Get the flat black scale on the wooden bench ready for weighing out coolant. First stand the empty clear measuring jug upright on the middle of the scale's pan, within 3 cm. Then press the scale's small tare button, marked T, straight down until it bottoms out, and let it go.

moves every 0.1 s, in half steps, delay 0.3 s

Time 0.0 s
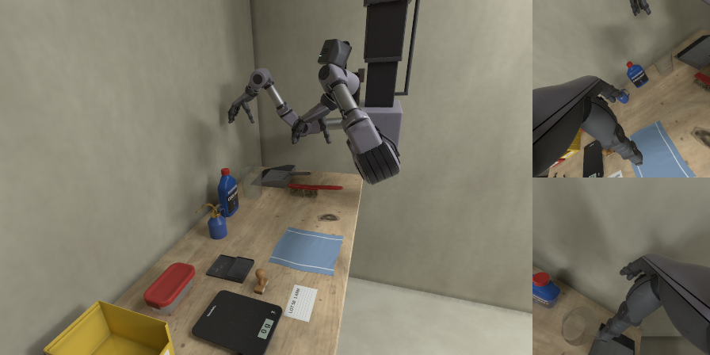C524 R465573597500600500406500535096t515488623i526605624m505606625r484606622l460602603e538587605 L537573499500600500594500465096t515512623i526395624m505394625r484394622l460398603e567568422

hold
B498500496
B494499484
B488497468
B482496453
B477496440
B474496432
B471496426
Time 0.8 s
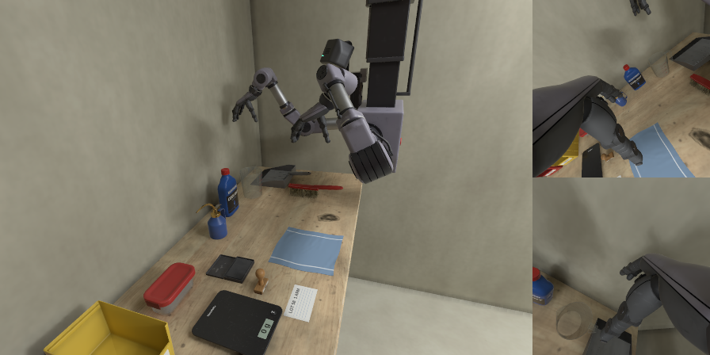C524 R473573608500600500410500543096t515488623i526605624m505606625r484606622l460602603e547587610 L537573504500600500591500458096t515512623i526395624m505394625r484394622l460398603e561568426

B471495426
B473495430
B476496438
B481497450
B486498462
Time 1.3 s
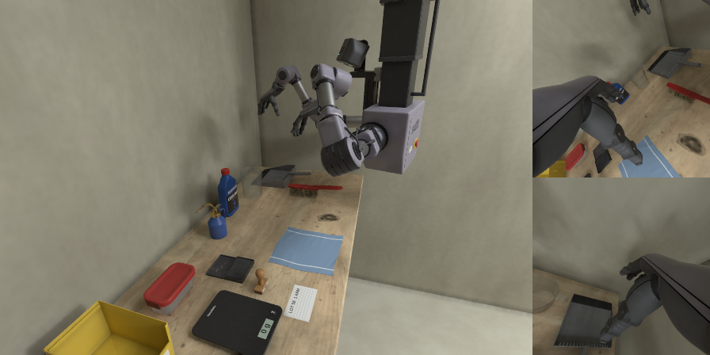C524 R506573639500600500423500564096t515488623i526605624m505606625r484606622l460602603e578587622 L541573522500600500577500436096t515512623i526395624m505394625r484394622l460398603e544568439

B492499479
hold
hold
hold
hold
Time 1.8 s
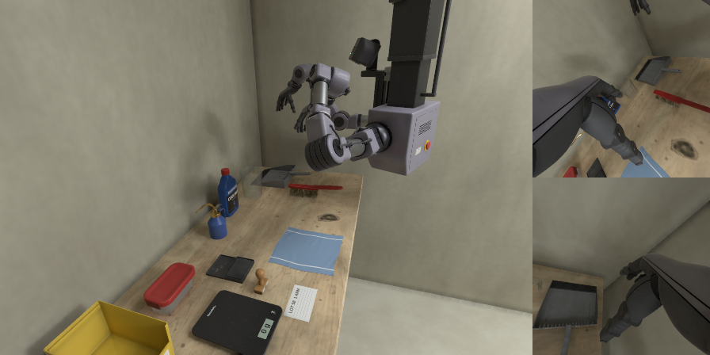C524 R523573649500600500431500573096t515488623i526605624m505606625r484606622l460602603e592587624 L544573529500600500569500427096t515512623i526395624m505394625r484394622l460398603e538568447

hold
L478504517502502503500t500499500i500501500m500501500r500501500l500501501
L454508539506504508500t500496501i500504501m500505500r500505500l501503502
L433514558510506510500t500492501i499507501m500508500r501508500l501506503
L424518565511506511500t500490501i499510501m500510500r501510500l502507504
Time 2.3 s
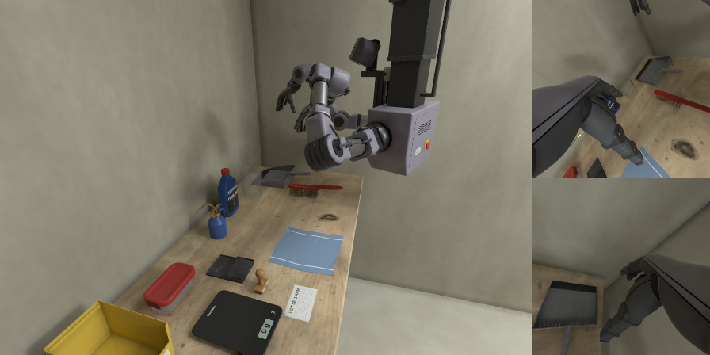C524 R522574649500600500431500573096t515488623i526605624m505606625r484606622l460602603e592587624 L542574530499600501569501427096t515512623i526395625m505394625r484394622l460398603e537569448

L422524572513506510500t500489500i499511500m500511500r501511500l502508504
L422528572513504510500t500489500i499510500m500511500r501511500l502508503
L424534575513504510500t500489500i499510500m500511500r501511500l502509502e447568562
L427538575513502510500t500489500i499510500m500511500r501511500l502509501
L430546576513500510500t500489500i499511500m500511500r501511500l502509500
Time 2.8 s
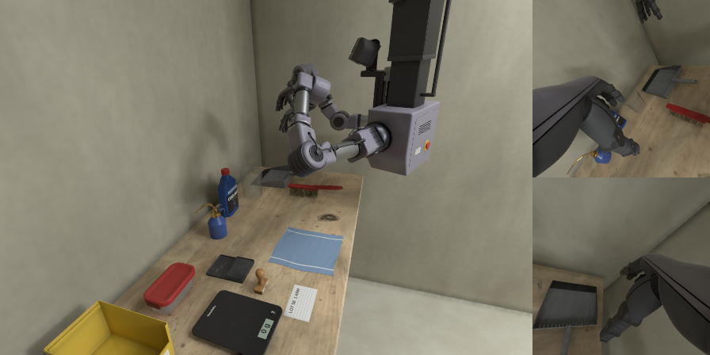C524 R522573649500600500431500573096t515488623i526605624m505606625r484606622l460602603e592587624 L523579547492599511564513425074t515498624i524409626m505409625r485409622l463410609e524579459

L432550572512496509500t500495500i499506500m500507500r501506500l501504499
L435556569509494508500t500490499i500504499m500503499r500505500l501503499
L437562572509494508500t500501500i500501500m500501500r500501500l500498499
L442570569508494507500t500499500i500503500m500503500r500503500l500501500
L447576562508492507500t500497500i500502500m500501500l501503500
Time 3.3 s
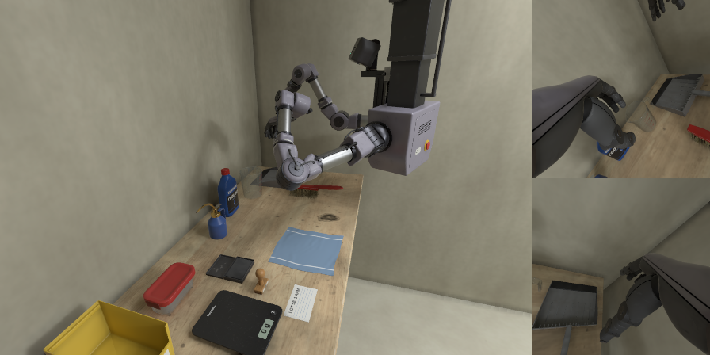C524 R522573649500600500431500573096t515488623i526605624m505606625r484606622l460602603e592587624 L505591566485597520564525427047t515484624i523422626m505422625r486422622l465422610e514599476

L451582557505490506500t501480496i499510498m500505499
L455588553504488505500t499500500i500501500m500501500l500501500
L463592550501488504500t500499500i500502500m500501500l500501500
L471588541501488504500t499509502i500496501
L479576532498490504500t500504501
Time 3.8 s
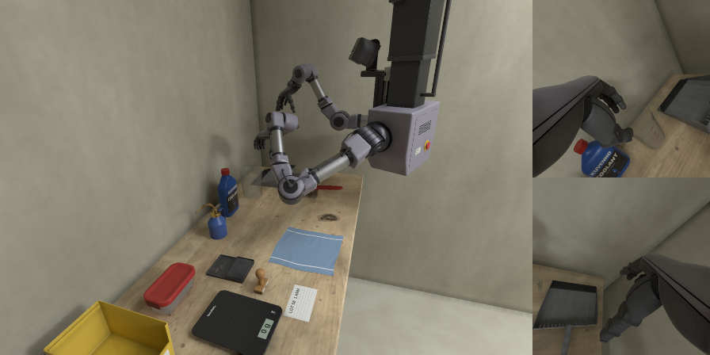C524 R522573649500600500431500573096t515488623i526605624m505606625r484606622l460602603e592587624 L491611582479595524568531433030t516472623i523429624m505426625r487425622l466424609e517622490

L486556518
L493530511498496501500
hold
hold
hold
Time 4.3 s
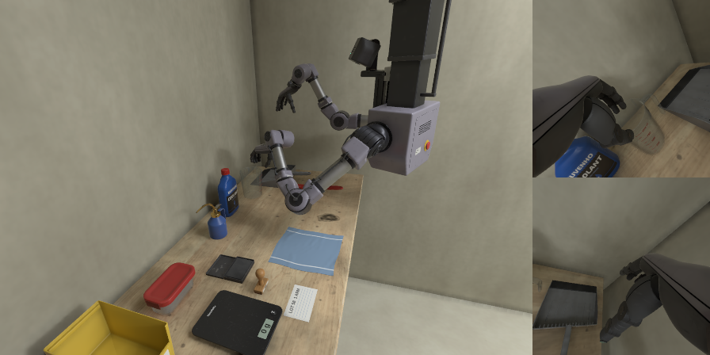C524 R522573649500600500431500573096t515488623i526605624m505606625r484606622l460602603e592587624 L486628589476595521572532438040t515481625i523426625m505425625r487425622l466425609e524636498

hold
L488526507501500502500t500498500i500502500m500501501r500502500l500501500
L476552514t500494500i500505500m500504501r500505500l501504500
L477570513
L486570508t500495500i500505500m500506500r500505500l501504500
L492568503t500495500i500505500m500506500r500505500l501505500
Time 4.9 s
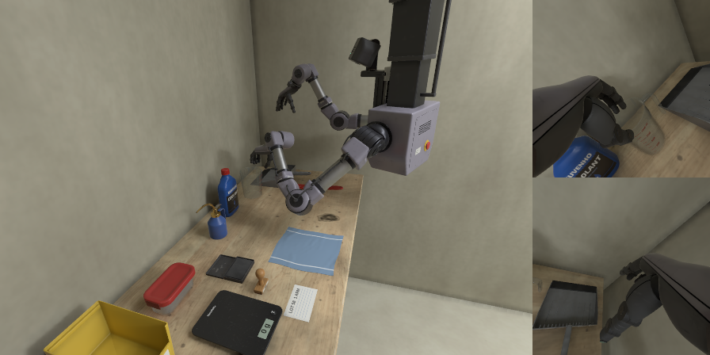C524 R522573649500600500431500573096t515488623i526605624m505606625r484606622l460602603e592587624 L485631590475595521572533438039t515480625i523426625m505426625r487426622l466425609e526639498

L497558500t500496500i500505500m500506500r500505500l501505500
L500534500t500495500i500505500m500506500r500505500l501505500
Lt500495500i500505500m500506500r500505500l501505500
Li499505500m500506500r500505500l501505500
Lt500495500i499505500m500506500r500505500l501506500
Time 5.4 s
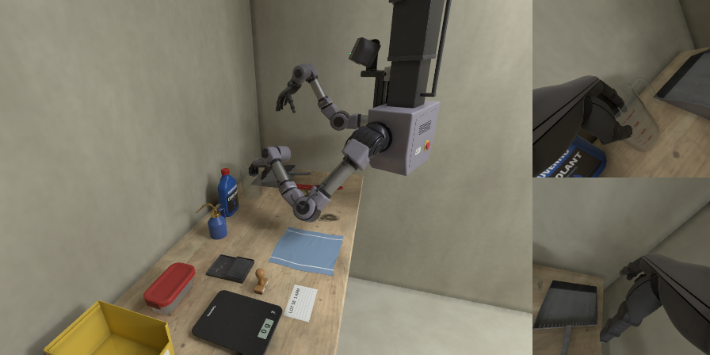C524 R522573649500600500431500573096t515488623i526605624m505606625r484606622l460602603e592587624 L482647592475595521572533438023t515472625i522434625m505434626r488434622l468433610e533645496

Lt500495500i499506500m500506500r500505500l501506500
Lt500497500i499506500m500506500r500505500l500501500
Lt500501500i499506500m500506500r500505500
Li499506499m500505499r500505500
Lt501490497i500505498m500502498r501507500l500502500
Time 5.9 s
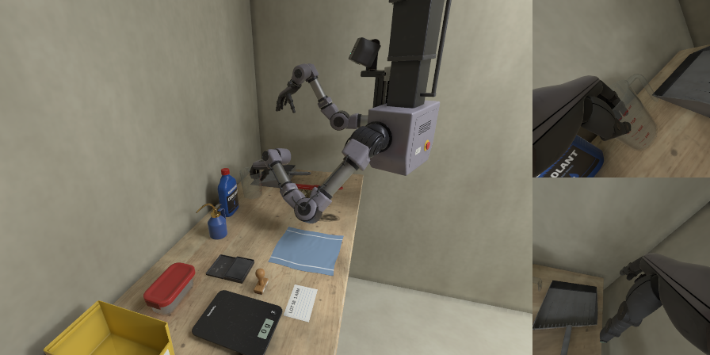C524 R522573649500600500431500573096t515488623i526605624m505606625r484606622l460602603e592587624 L482648592475594521572533438008t515465625i521442626m505444626r488441622l469440610e533645496

Lt502482494i499507496m500502497
Lt501485495i500505497
L500500500t501486496i499508497r500503499l500503499
Lt501485495i499511496m500502500r500504498l500504499
Lt501482493i499512495m500503499
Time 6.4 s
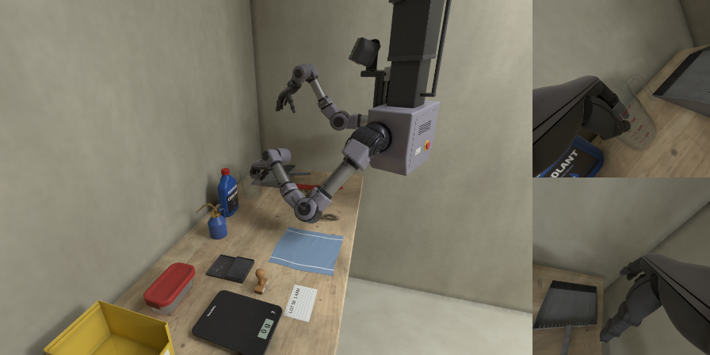C524 R522573649500600500431500573096t515488623i526605624m505606625r484606622l460602603e592587624 L482648592475595521572533438000t516462624i521446625m505449624r489449622l469440610e533645496

Li499513495l500502500
Lt501481493m500503499l500501500
Lt501480492i499513494
Ll500502499
Lt501479492i499514494
L498498501t501479491m500503498
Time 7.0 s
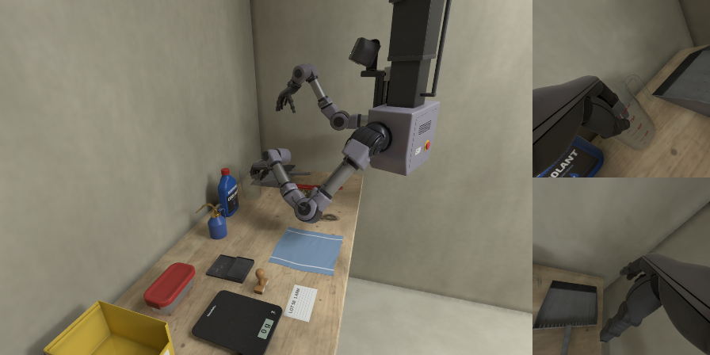C524 R522573649500600500431500573096t515488623i526605624m505606625r484606622l460602603e592587624 L482648592475595521572533438000t516462624i521446625m505450624r489451622l470442610e533645496

Lt501478491l499501500
Ll499500500
Lt501477490i499515493m500504498l499501500
Ll499501500
L500486500t502476490i499516493r500503498l500502500
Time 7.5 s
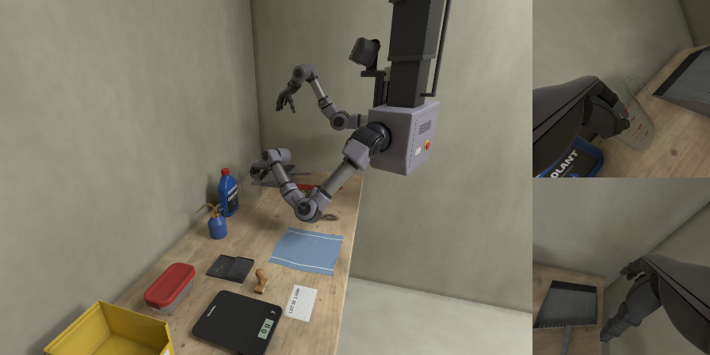C524 R522573649500600500431500573096t515488623i526605624m505606625r484606622l460602603e592587624 L482648592475595521572532438000t516462624i521446625m505450624r489451622l470442609e533645496

L502464499l500502500
L505444493t502475489l500503499
L513436487i499517492l500503499
L527430479500502500500m500505497l500503499
L544428468500504500500l499501500
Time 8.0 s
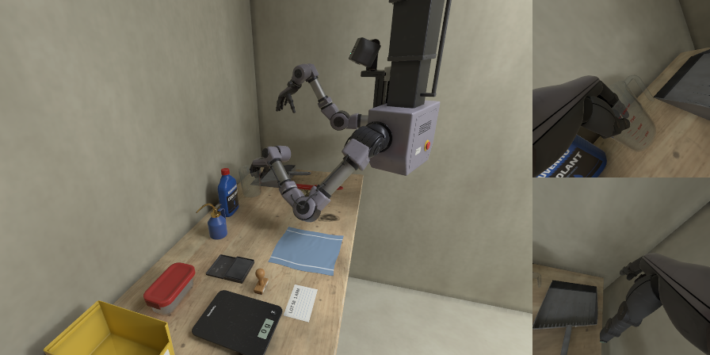C524 R522573649500600500431500573096t515488623i526605624m505606625r484606622l460602603e592587624 L482642592475595521572533438000t516461624i521446625m505451624r489450621l470442609e530643497

L550428460500504500500
L555428457500504500500
L553432458500504500500
L552434459500506500500t501475489l499502499
L544444465l499502499
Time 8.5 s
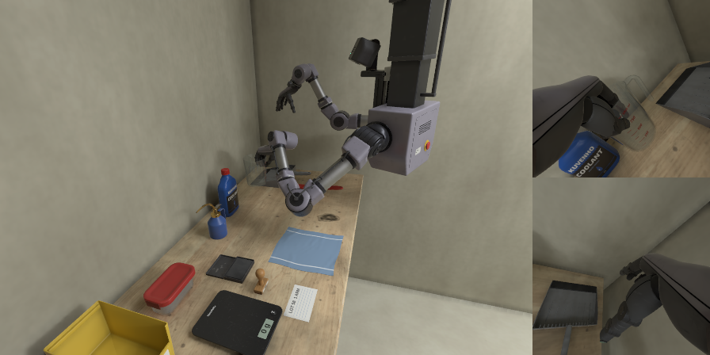C524 R522573649500600500431500573096t515488623i526605624m505606625r484606622l460602603e592587624 L493623583476594522570533437000t516462624i521446625m505451623r489450621l470442609e522629488

L533456474l499502500
L520472484500502500500r500502499l499500500
Ll499501500
Ll499502500
Ll499502500
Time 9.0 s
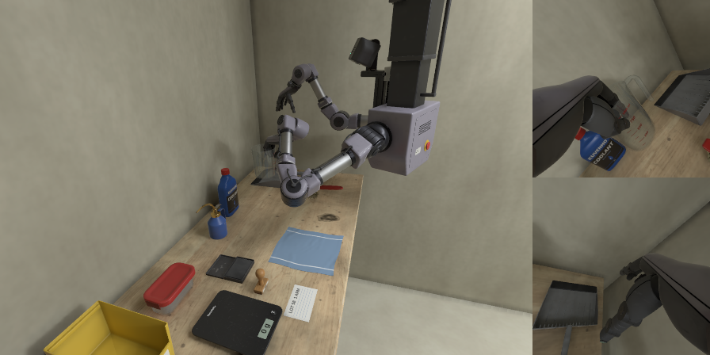C524 R522573649500600500431500573096t515488623i526605624m505606625r484606622l460602603e592587624 L503611575476594523568533435000t516462624i521446625m505451623r489450621l470442609e517613479

Ll499502499
L500498500l499503499 B499502503
Ll499502499 B495509511
Ll499501500 B490520524
L498500494500500500500l499501500 B484530537
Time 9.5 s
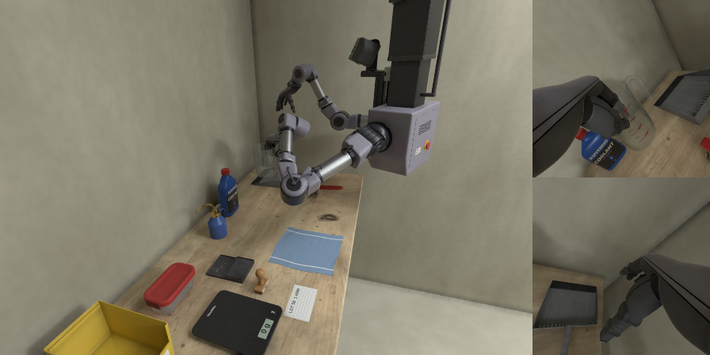C524 R522573649500600500431500572096t515488623i526605624m505606625r484606622l460602603e592587624 L503610575476594523568533435000t515461624i521446625m505451623r489450621l470442609e517612478

Ll499501500 B478539548
Ll499502500 B473547558
Ll499502500 B470552565
Ll499502500 B467555570
Ll499503499 B464559574
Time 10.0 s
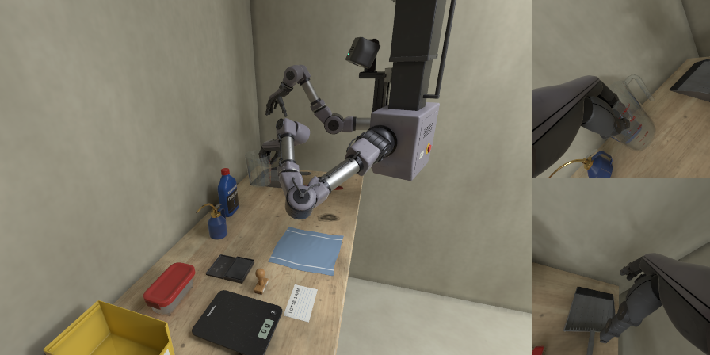C524 R503573614500600500422500562096t515488623i526605624m505606625r484606622l460602603e576587599 L495610538474595519577533445000t515461624i521446625m505451623r489450621l469441609e523612443

Ll499503499 B465559574
Ll499502499 B466557572
Ll498501500 B467555569
Ll498501500 B470551564
Ll498501500 B475544555
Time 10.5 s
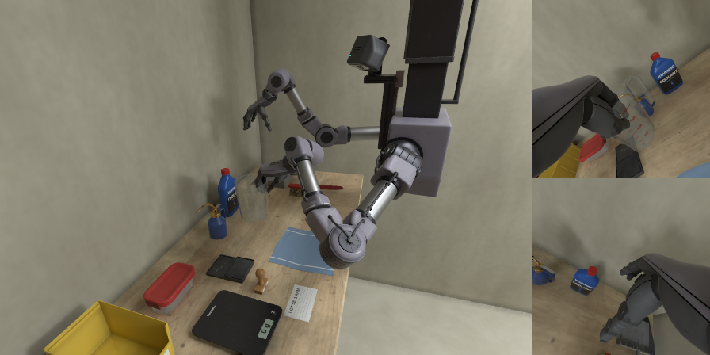C524 R483573543500600500408500540096t515488623i526605624m505606625r484606622l460602603e557587547 L494610467470594512588533466000t515461624i521446625m505451623r489450621l470442609e546612383

Ll499502500 B480535545
Ll498502500 B485526532
Ll499502500 B491516520
Ll499502499
L498498504l499503499
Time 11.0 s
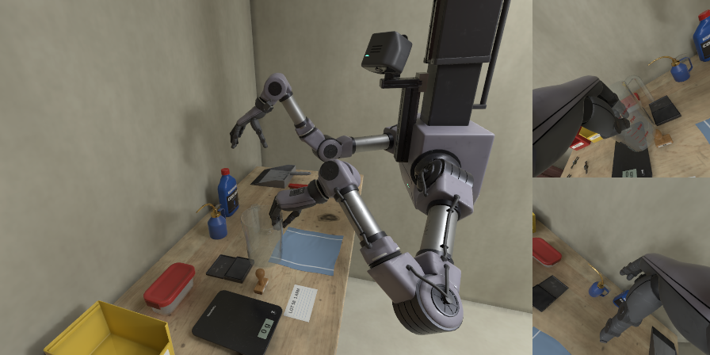C524 R480573490500600500402500522096t515488623i526605624m505606625r484606622l460602603e552587508 L506610418468595506593533483000t515461624i521446625m505451623r489450621l469441609e571612345

Ll498502499
Ll498501500
Lt501475489l498501500
Ll498501500
Ll498501500
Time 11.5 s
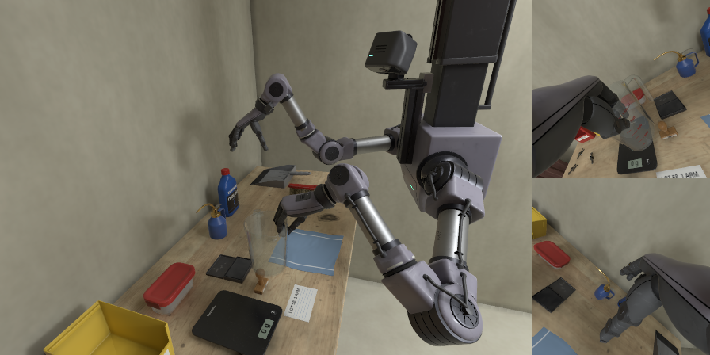C524 R480573487500600500402500521096t515488623i526605624m505606625r484606622l460602603e552587506 L507610415468595506593533484000t515461624i521446625m505451623r489450621l469441609e573612343

Lm500506497l498502500
Ll498502500
Ll498502500
Ll498502499
L487510493l498502499
L468526482l498502500
L448544470l498500500
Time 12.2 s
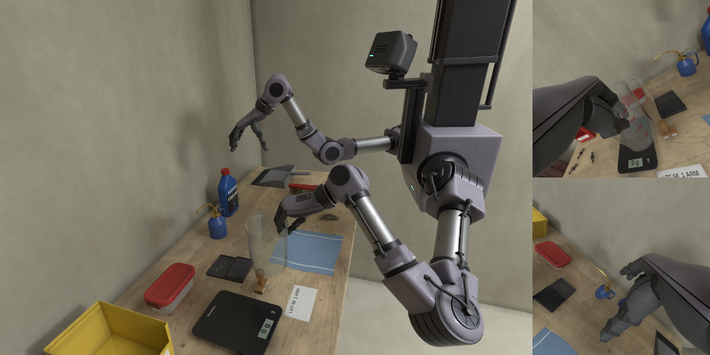C524 R480573487500600500402500521096t515488623i526605624m505606625r484606622l460602603e552587506 L507610415468595506593533484000t515461624i521446625m505451624r489450621l469441609e573612343

L435556462500502500500l498501500
L427564459l498502500
L424566455t501476489l498502500
L427566459500502503500l498502500
L431570461l498503499
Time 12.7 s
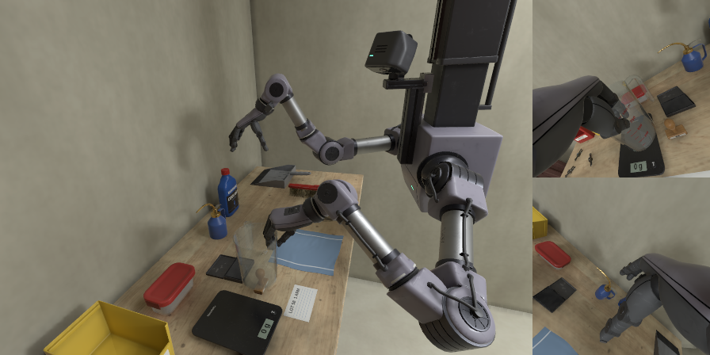C524 R480573487500600500402500521096t515488623i526605624m505606625r484606622l460602603e552587506 L495620408469595506593532484000t515461624i521446625m505451624r489450621l469440609e578615341

L452566474l498503499
L477558487m500506496l498502500
L495546497l498501500
L500534500l498501500
L500520500r500502499l498502499
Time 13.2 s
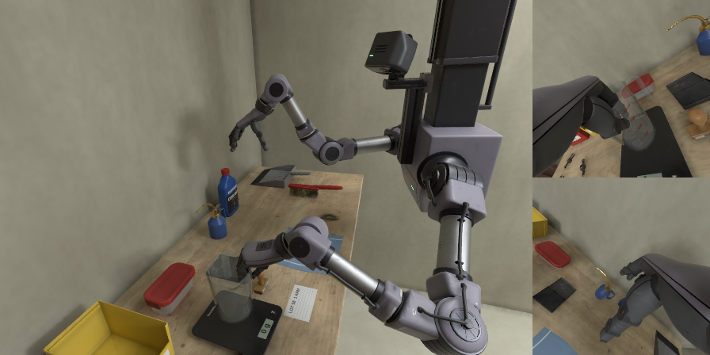C524 R480573487500600500402500521096t515488623i526605624m505606625r484606622l460602603e552587506 L479638400468595506593532483000t515461624i521446625m505451624r489450621l469441609e580625346

L500508500l498502500
Ll498501500
Ll498501500
Ll498502499
Ll498502500
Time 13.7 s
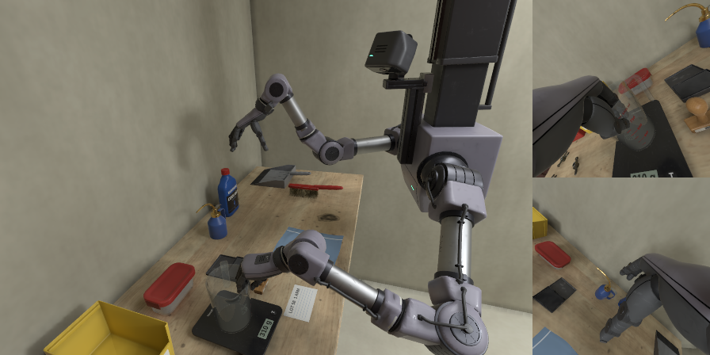C524 R480573487500600500402500521096t515488623i526605624m505606625r484606622l460602603e552587506 L479644399468594506593533483000t515461624i521446625m505451623r489450621l469441609e581627346

Lt500477491i499516493l498501500
L500504500t500489496i499508497m500503498r500501500l499501500
Lt500501500i500500499m500500501r500499500l500500499
Li500499500m500499500l500499500
Lr500499500
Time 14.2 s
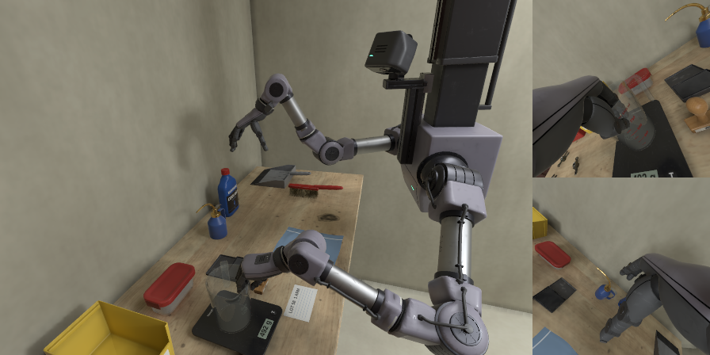C524 R480573487500600500402500521096t515488623i526605624m505606625r484606622l460602603e552587506 L479644399468594506593533483000t515461624i521446625m505451623r489450621l469440609e581627346

Lt500501500i500499500m500499499r500499500l500498500
Li500499500m500498500r500498500l500498500
Lt500505500i501495500m500493500r499494500l499495500
Lt499510500i501490500m500488501r499492499l498492500
Lt499511500i501488499m500486501r499489500l498490500
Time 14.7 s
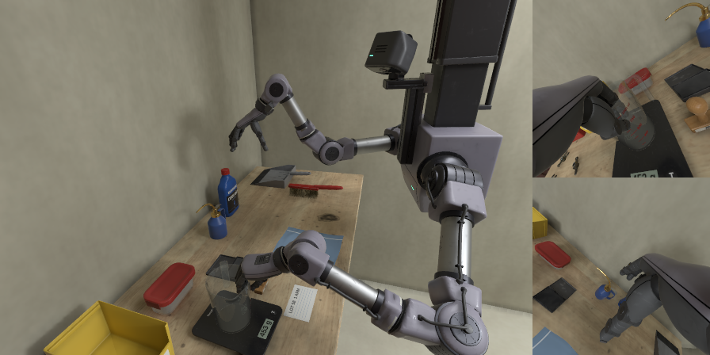C524 R480573487500600500402500521096t515488623i526605624m505606625r484606622l460602603e552587506 L479644399468594506593533483003t516464624i521444625m505449623r489448622l469439609e581627347

Lt500507500i501492500r499490500l499493500
Li500497500m500495501r499492501l500498500
Lm500498501
L500482500l500502500
L503454500r500499500l501502500
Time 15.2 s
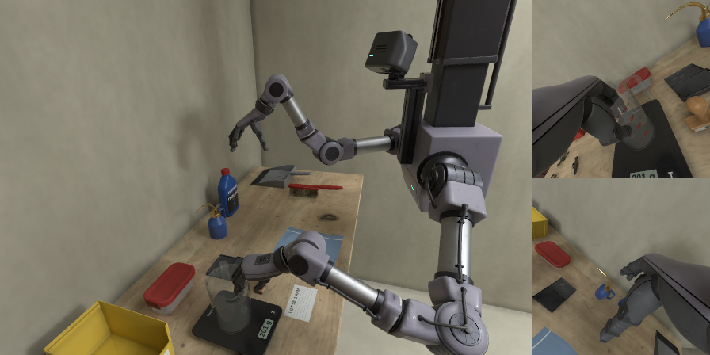C524 R480573487500600500402500521096t515488623i526605624m505606625r484606622l460602603e552587506 L479644399468594506593533483027t515474624i522432625m505434624r488435621l467428609e581627347

L513430497
L528422493
L541436491
L547464491
L536488494
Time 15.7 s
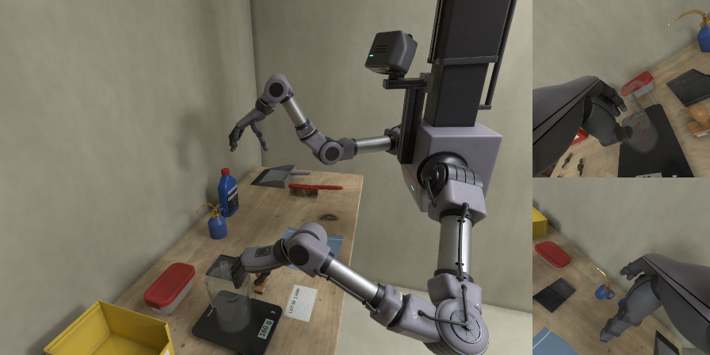C524 R480573487500600500402500521096t515488623i526605624m505606625r484606622l460602603e552587506 L481634399467594506593533483028t515475624i522432625m505432625r487432622l467431609e580619342

L519496498
hold
hold
hold
hold
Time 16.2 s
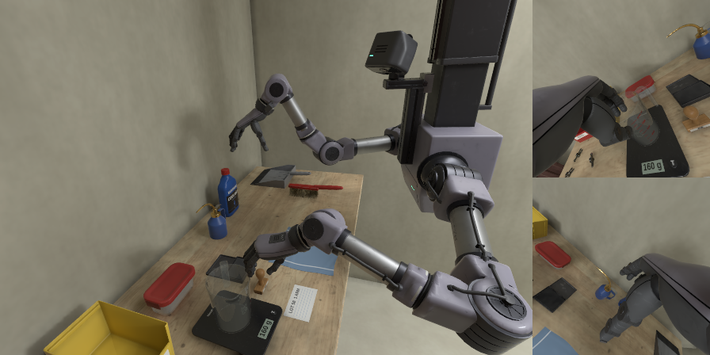C524 R480573487500600500402500521096t515488623i526605624m505606625r484606622l460602603e552587506 L489627397468594506593533483028t515475624i522432625m505432625r487432622l467431609e585603334

hold
L501502502
hold
hold
hold
Lt500499500i500499500
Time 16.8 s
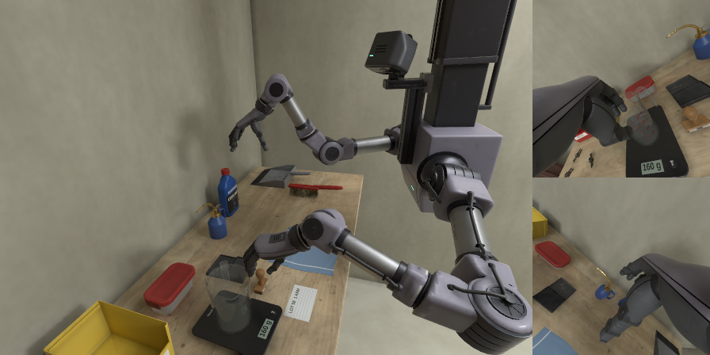C524 R480573487500600500402500521096t515488623i526605624m505606625r484606622l460602603e552587506 L489627398468594506593533483028t515475624i522432625m505432625r487432622l467431609e585603335

Lt517496501i501485501m500493502r500498500
Lt540474492i504460497m500478504r499484502l499495500
Lt550455476i506443485m500446498r497464501l496479498
Lt534440460i506442472m500432484r494440487l492463490
Lt503444458i504464477m500440474r494444478l491458480
Lt487463472i502484486m500467478l493470480
Lt488484489i500497497
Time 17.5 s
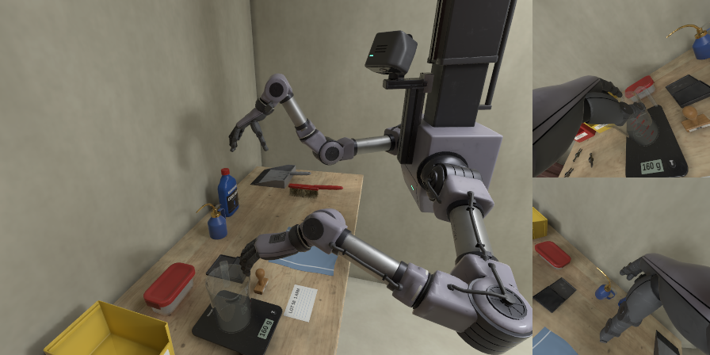C524 R480573487500600500402500521096t515488623i526605624m505606625r484606622l460602603e552587506 L489627398468594506593533483041t569434603i528375613m505381626r484395623l463410607e585603335

Lt496500502i499512511m500507506r500499499
Lt497515510i495542526m500552522r502524514l502507506
Lt488529512i492574526m500594501r507575511l510544517
Lt475541506i493575514m500593468r508594475l516576495
Lt468544498i495552500m500555449r505571449l514569467
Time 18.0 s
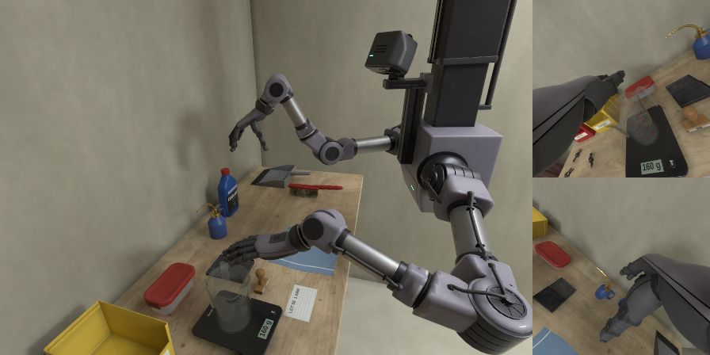C524 R480573487500600500402500521096t515488623i526605624m505606625r484606622l460602603e552587506 L489627398468594506593533483019t558403581i528373612m505364616r481366607l457382589e585603335

Lt475531493i498524496m500517464r502528457l507538460
Lt486517496i499506498m500503489
Lt491505494i500498501m500500496r500500494
L500506500t492503495i501493503r500500495l500500495
L506532501500500497500
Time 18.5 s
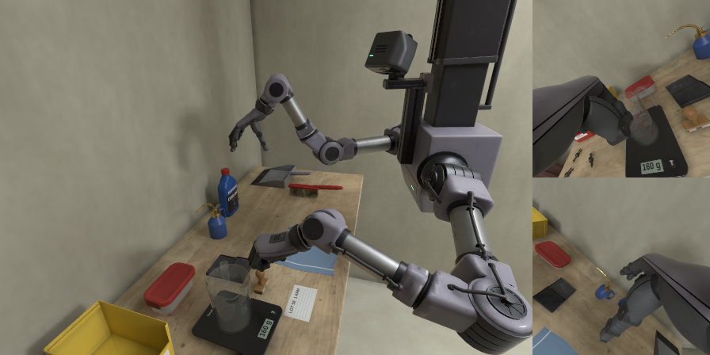C524 R480573487500600500402500521096t515488623i526605624m505606625r484606622l460602603e552587506 L489627398468594506593533483000t530453586i520459622m505457576r489460571l473462565e585603335

L511562501t495501497i500498501
L517590505499500496500t498500498
L519602505499500496500
L517610505499500496500
L514606502
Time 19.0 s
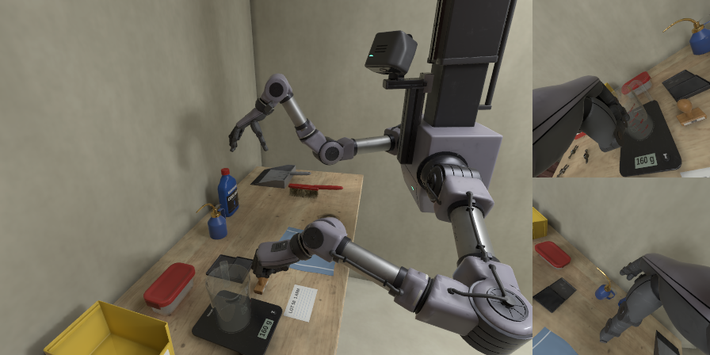C524 R480573487500600500402500521096t515488623i526605624m505606625r484606622l460602603e552587506 L491638398469595506593531483000t522456581i520452625m505456574r489460566l473462560e587606335

L510592503
L506572501
L500550500
L499534498
L499524498
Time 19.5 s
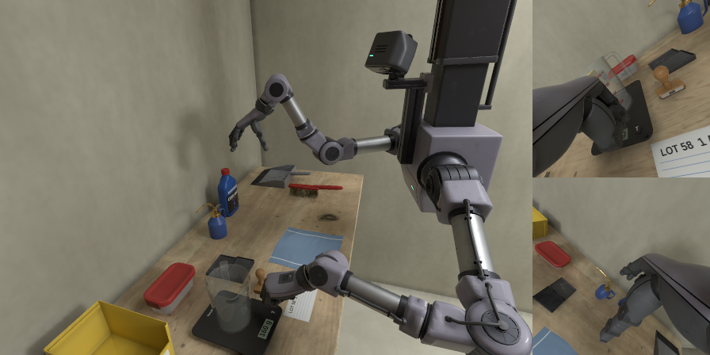C524 R480573487500600500402500521096t515488623i526605624m505606625r484606622l460602603e552587506 L494663399471596506594529482000t521456580i520453625m505456574r489460566l473462560e593622339

L500520500
L501512502
hold
L503510500
L503504500
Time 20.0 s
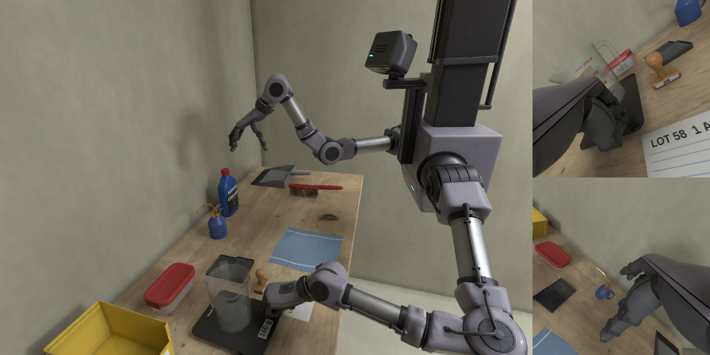C524 R480573487500600500402500521096t515488623i526605624m505606625r484606622l460602603e552587506 L494669399471595506594530482000t521456580i520454624m505456574r489460566l473462560e595627341

L503478500
L507448505
L521424524
L538420544501500502500
L553430560
L555442563500500503500
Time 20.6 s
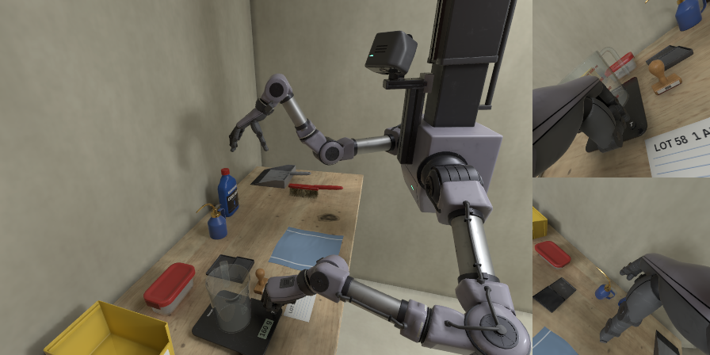C524 R480573487500600500402500521096t515488623i526605624m505606625r484606622l460602603e552587506 L496660401471596505594529483000t521456580i520453625m505456574r489460566l473462560e593620338

L545456554500500503500
L531470536500500503500
L516484518
hold
hold
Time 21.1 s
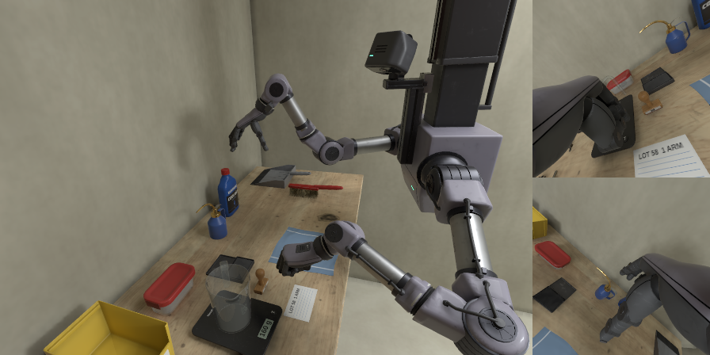C524 R480573487500600500402500521096t515488623i526605624m505606625r484606622l460602603e552587506 L508646414468595506593532483000t521456580i520453625m505456574r489460566l473462560e590619339

L496504498
L485516484
L470530465
L455544449
L447556440503500500500
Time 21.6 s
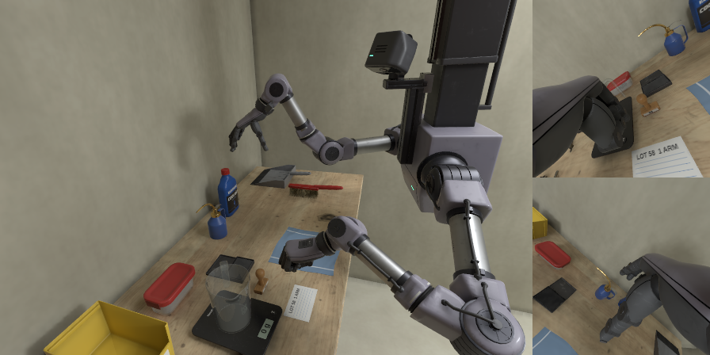C524 R480573487500600500402500521096t515488623i526605624m505606625r484606622l460602603e552587506 L507647414468595506593532483000t521456580i520453625m505456574r489460566l473462560e590619339

L451562444
L459564451
L476558473
L490548490
L499534498498500501500
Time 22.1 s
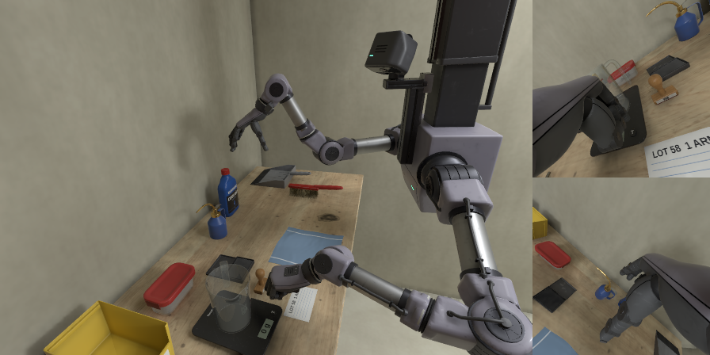C524 R480573487500600500402500521096t515488623i526605624m505606625r484606622l460602603e552587506 L495660400469595507593532483000t521456580i520453625m505456574r489460566l473462560e593619338

L501526502
L500522500
L500520500
L503520500
L504520499
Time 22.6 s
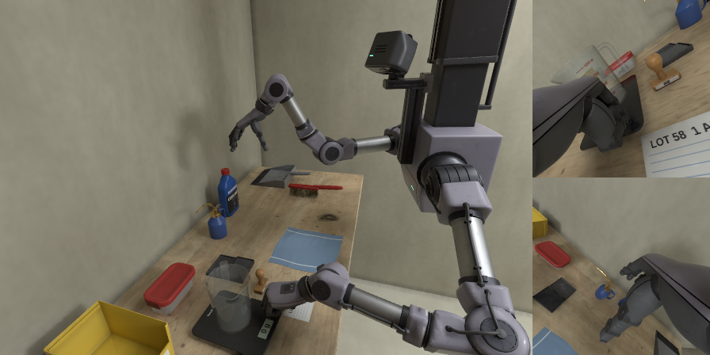C524 R480573487500600500402500521096t515488623i526605624m505606625r484606622l460602603e552587506 L494669399468594507593533483000t521456580i520453624m505456574r489460566l473462560e596627341

hold
Li500498501
hold
Li500497501
hold
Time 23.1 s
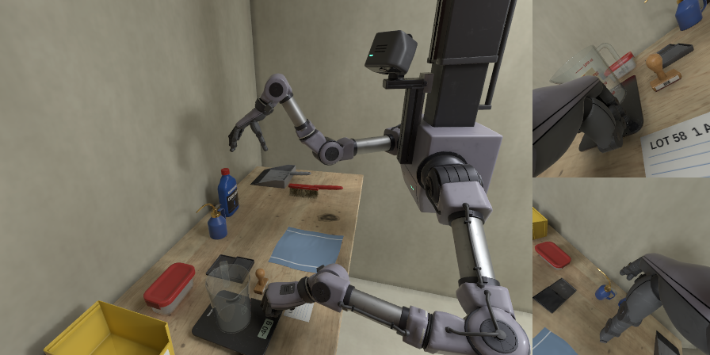C524 R480573486500600500402500521096t515488623i526605624m505606625r484606622l460602603e552587506 L494669399467594507593534483000t521456580i520454624m505456574r489460566l473462560e596627341

L503522500
L503524500i500496501
L504524499
L504520499
L504502499t500499500i500497501
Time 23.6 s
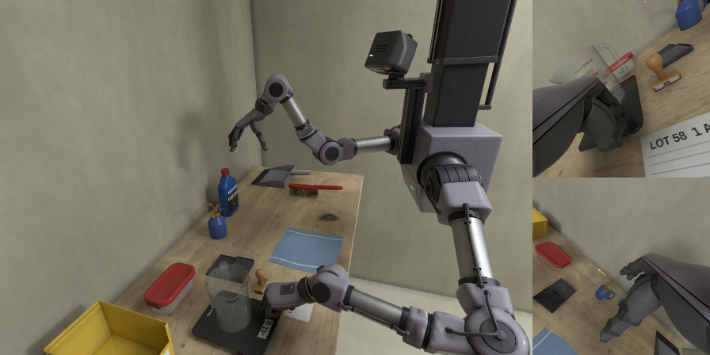C524 R480573486500600500402500521096t515488623i526605624m505606625r484606622l460602603e552587506 L493669399467594507593534483000t521456580i520455624m505456574r489460566l473462560e596627341

L506476501
L509446508i500497501
L514424517
L530428535i500498501
L544442549
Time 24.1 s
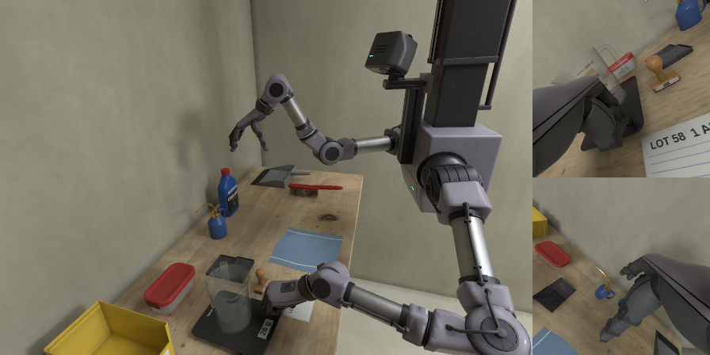C524 R480573487500600500402500521096t515488623i526605624m505606625r484606622l460602603e552587506 L495664400468595506593532483000t521456580i520454624m505456574r489460566l473462560e594622339

L549452556i500499500
L544456552
L535464541
L525476529i500501500
L514488514i500501500
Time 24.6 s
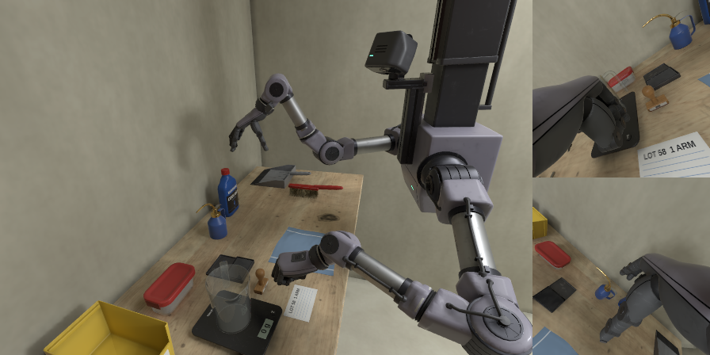C524 R480573487500600500402500521096t515488623i526605624m505606625r484606622l460602603e552587506 L505649411468595506593533483000t521456580i520453624m505456574r489460566l473462560e591617337

Li500501500
hold
hold
Lt500500502i500497501m500500501
Lt499502518i502482505m500500512r500501505l500501501
Lt497519538i503462504m500491532r500498526l501502514
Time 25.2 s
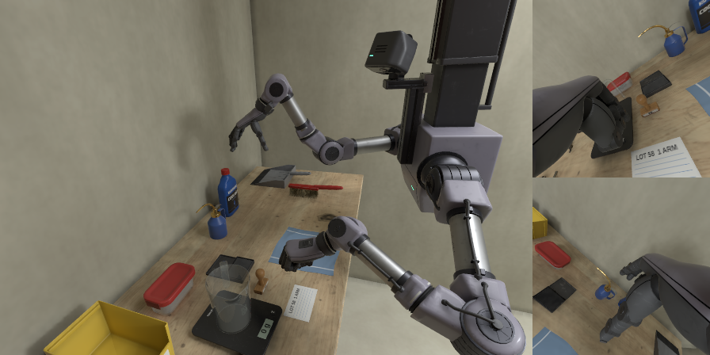C524 R480573487500600500402500521096t515488623i526605624m505606625r484606622l460602603e552587506 L508645415468595506593532483000t521456580i520453624m505456574r489460566l473462560e590619339

Lt495542541i504453501m500463547r498471551l499490538
Lt495552525i504458496m500440538r496443550l492457547
Lm500447519r495442529l487436529
Lt499519498i501487496m500473502r496458505l489449507
Lt500508498m500490499r498483498
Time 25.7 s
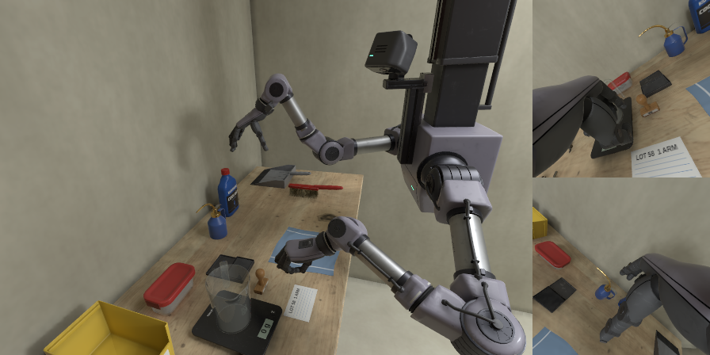C524 R480573487500600500402500521096t515488623i526605624m505606625r484606622l460602603e552587506 L508646415468595506593532483060t516491625i525408628m505425623r488437617l472453599e590619339

Lr499491498l498491496
Ll499495497
Lr500498500
hold
hold
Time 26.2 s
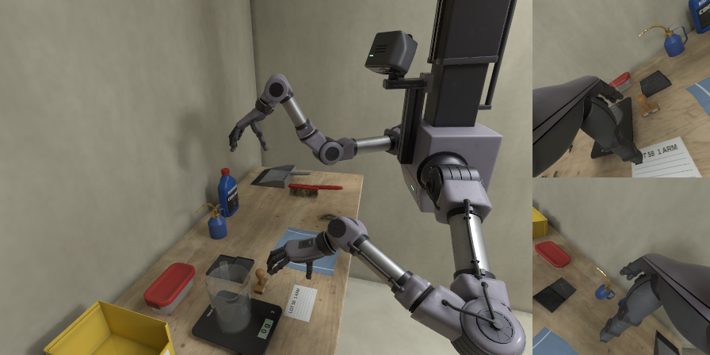C524 R480573487500600500402500521096t515488623i526605624m505606625r484606622l460602603e552587506 L508646415468595506593532483096t515512623i525399626m505394625r484394621l461400604e590619339

hold
hold
hold
hold
hold
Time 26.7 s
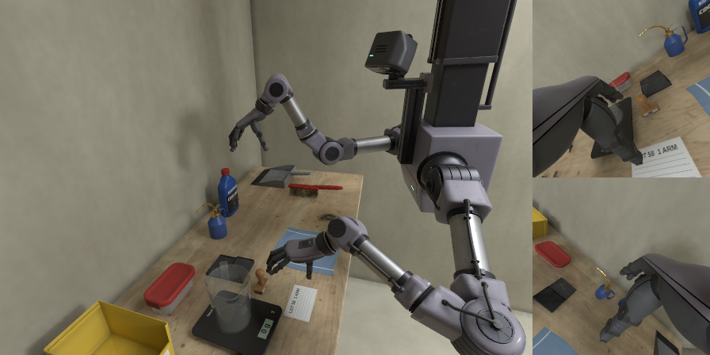C524 R480573487500600500402500521096t515488623i526605624m505606625r484606622l460602603e552587506 L508646415468595506593532483096t515512623i525399626m505394625r484394622l461401605e590619339

hold
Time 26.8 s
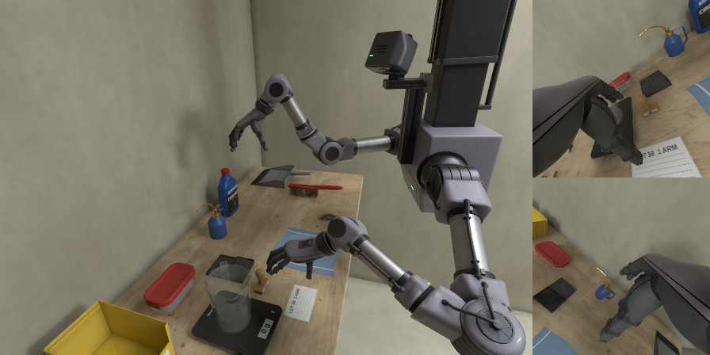C524 R480573487500600500402500521096t515488623i526605624m505606625r484606622l460602603e552587506 L508646415468595506593532483096t515512623i525399626m505394625r484394622l461401605e590619339

hold
hold
hold
hold
hold
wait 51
done
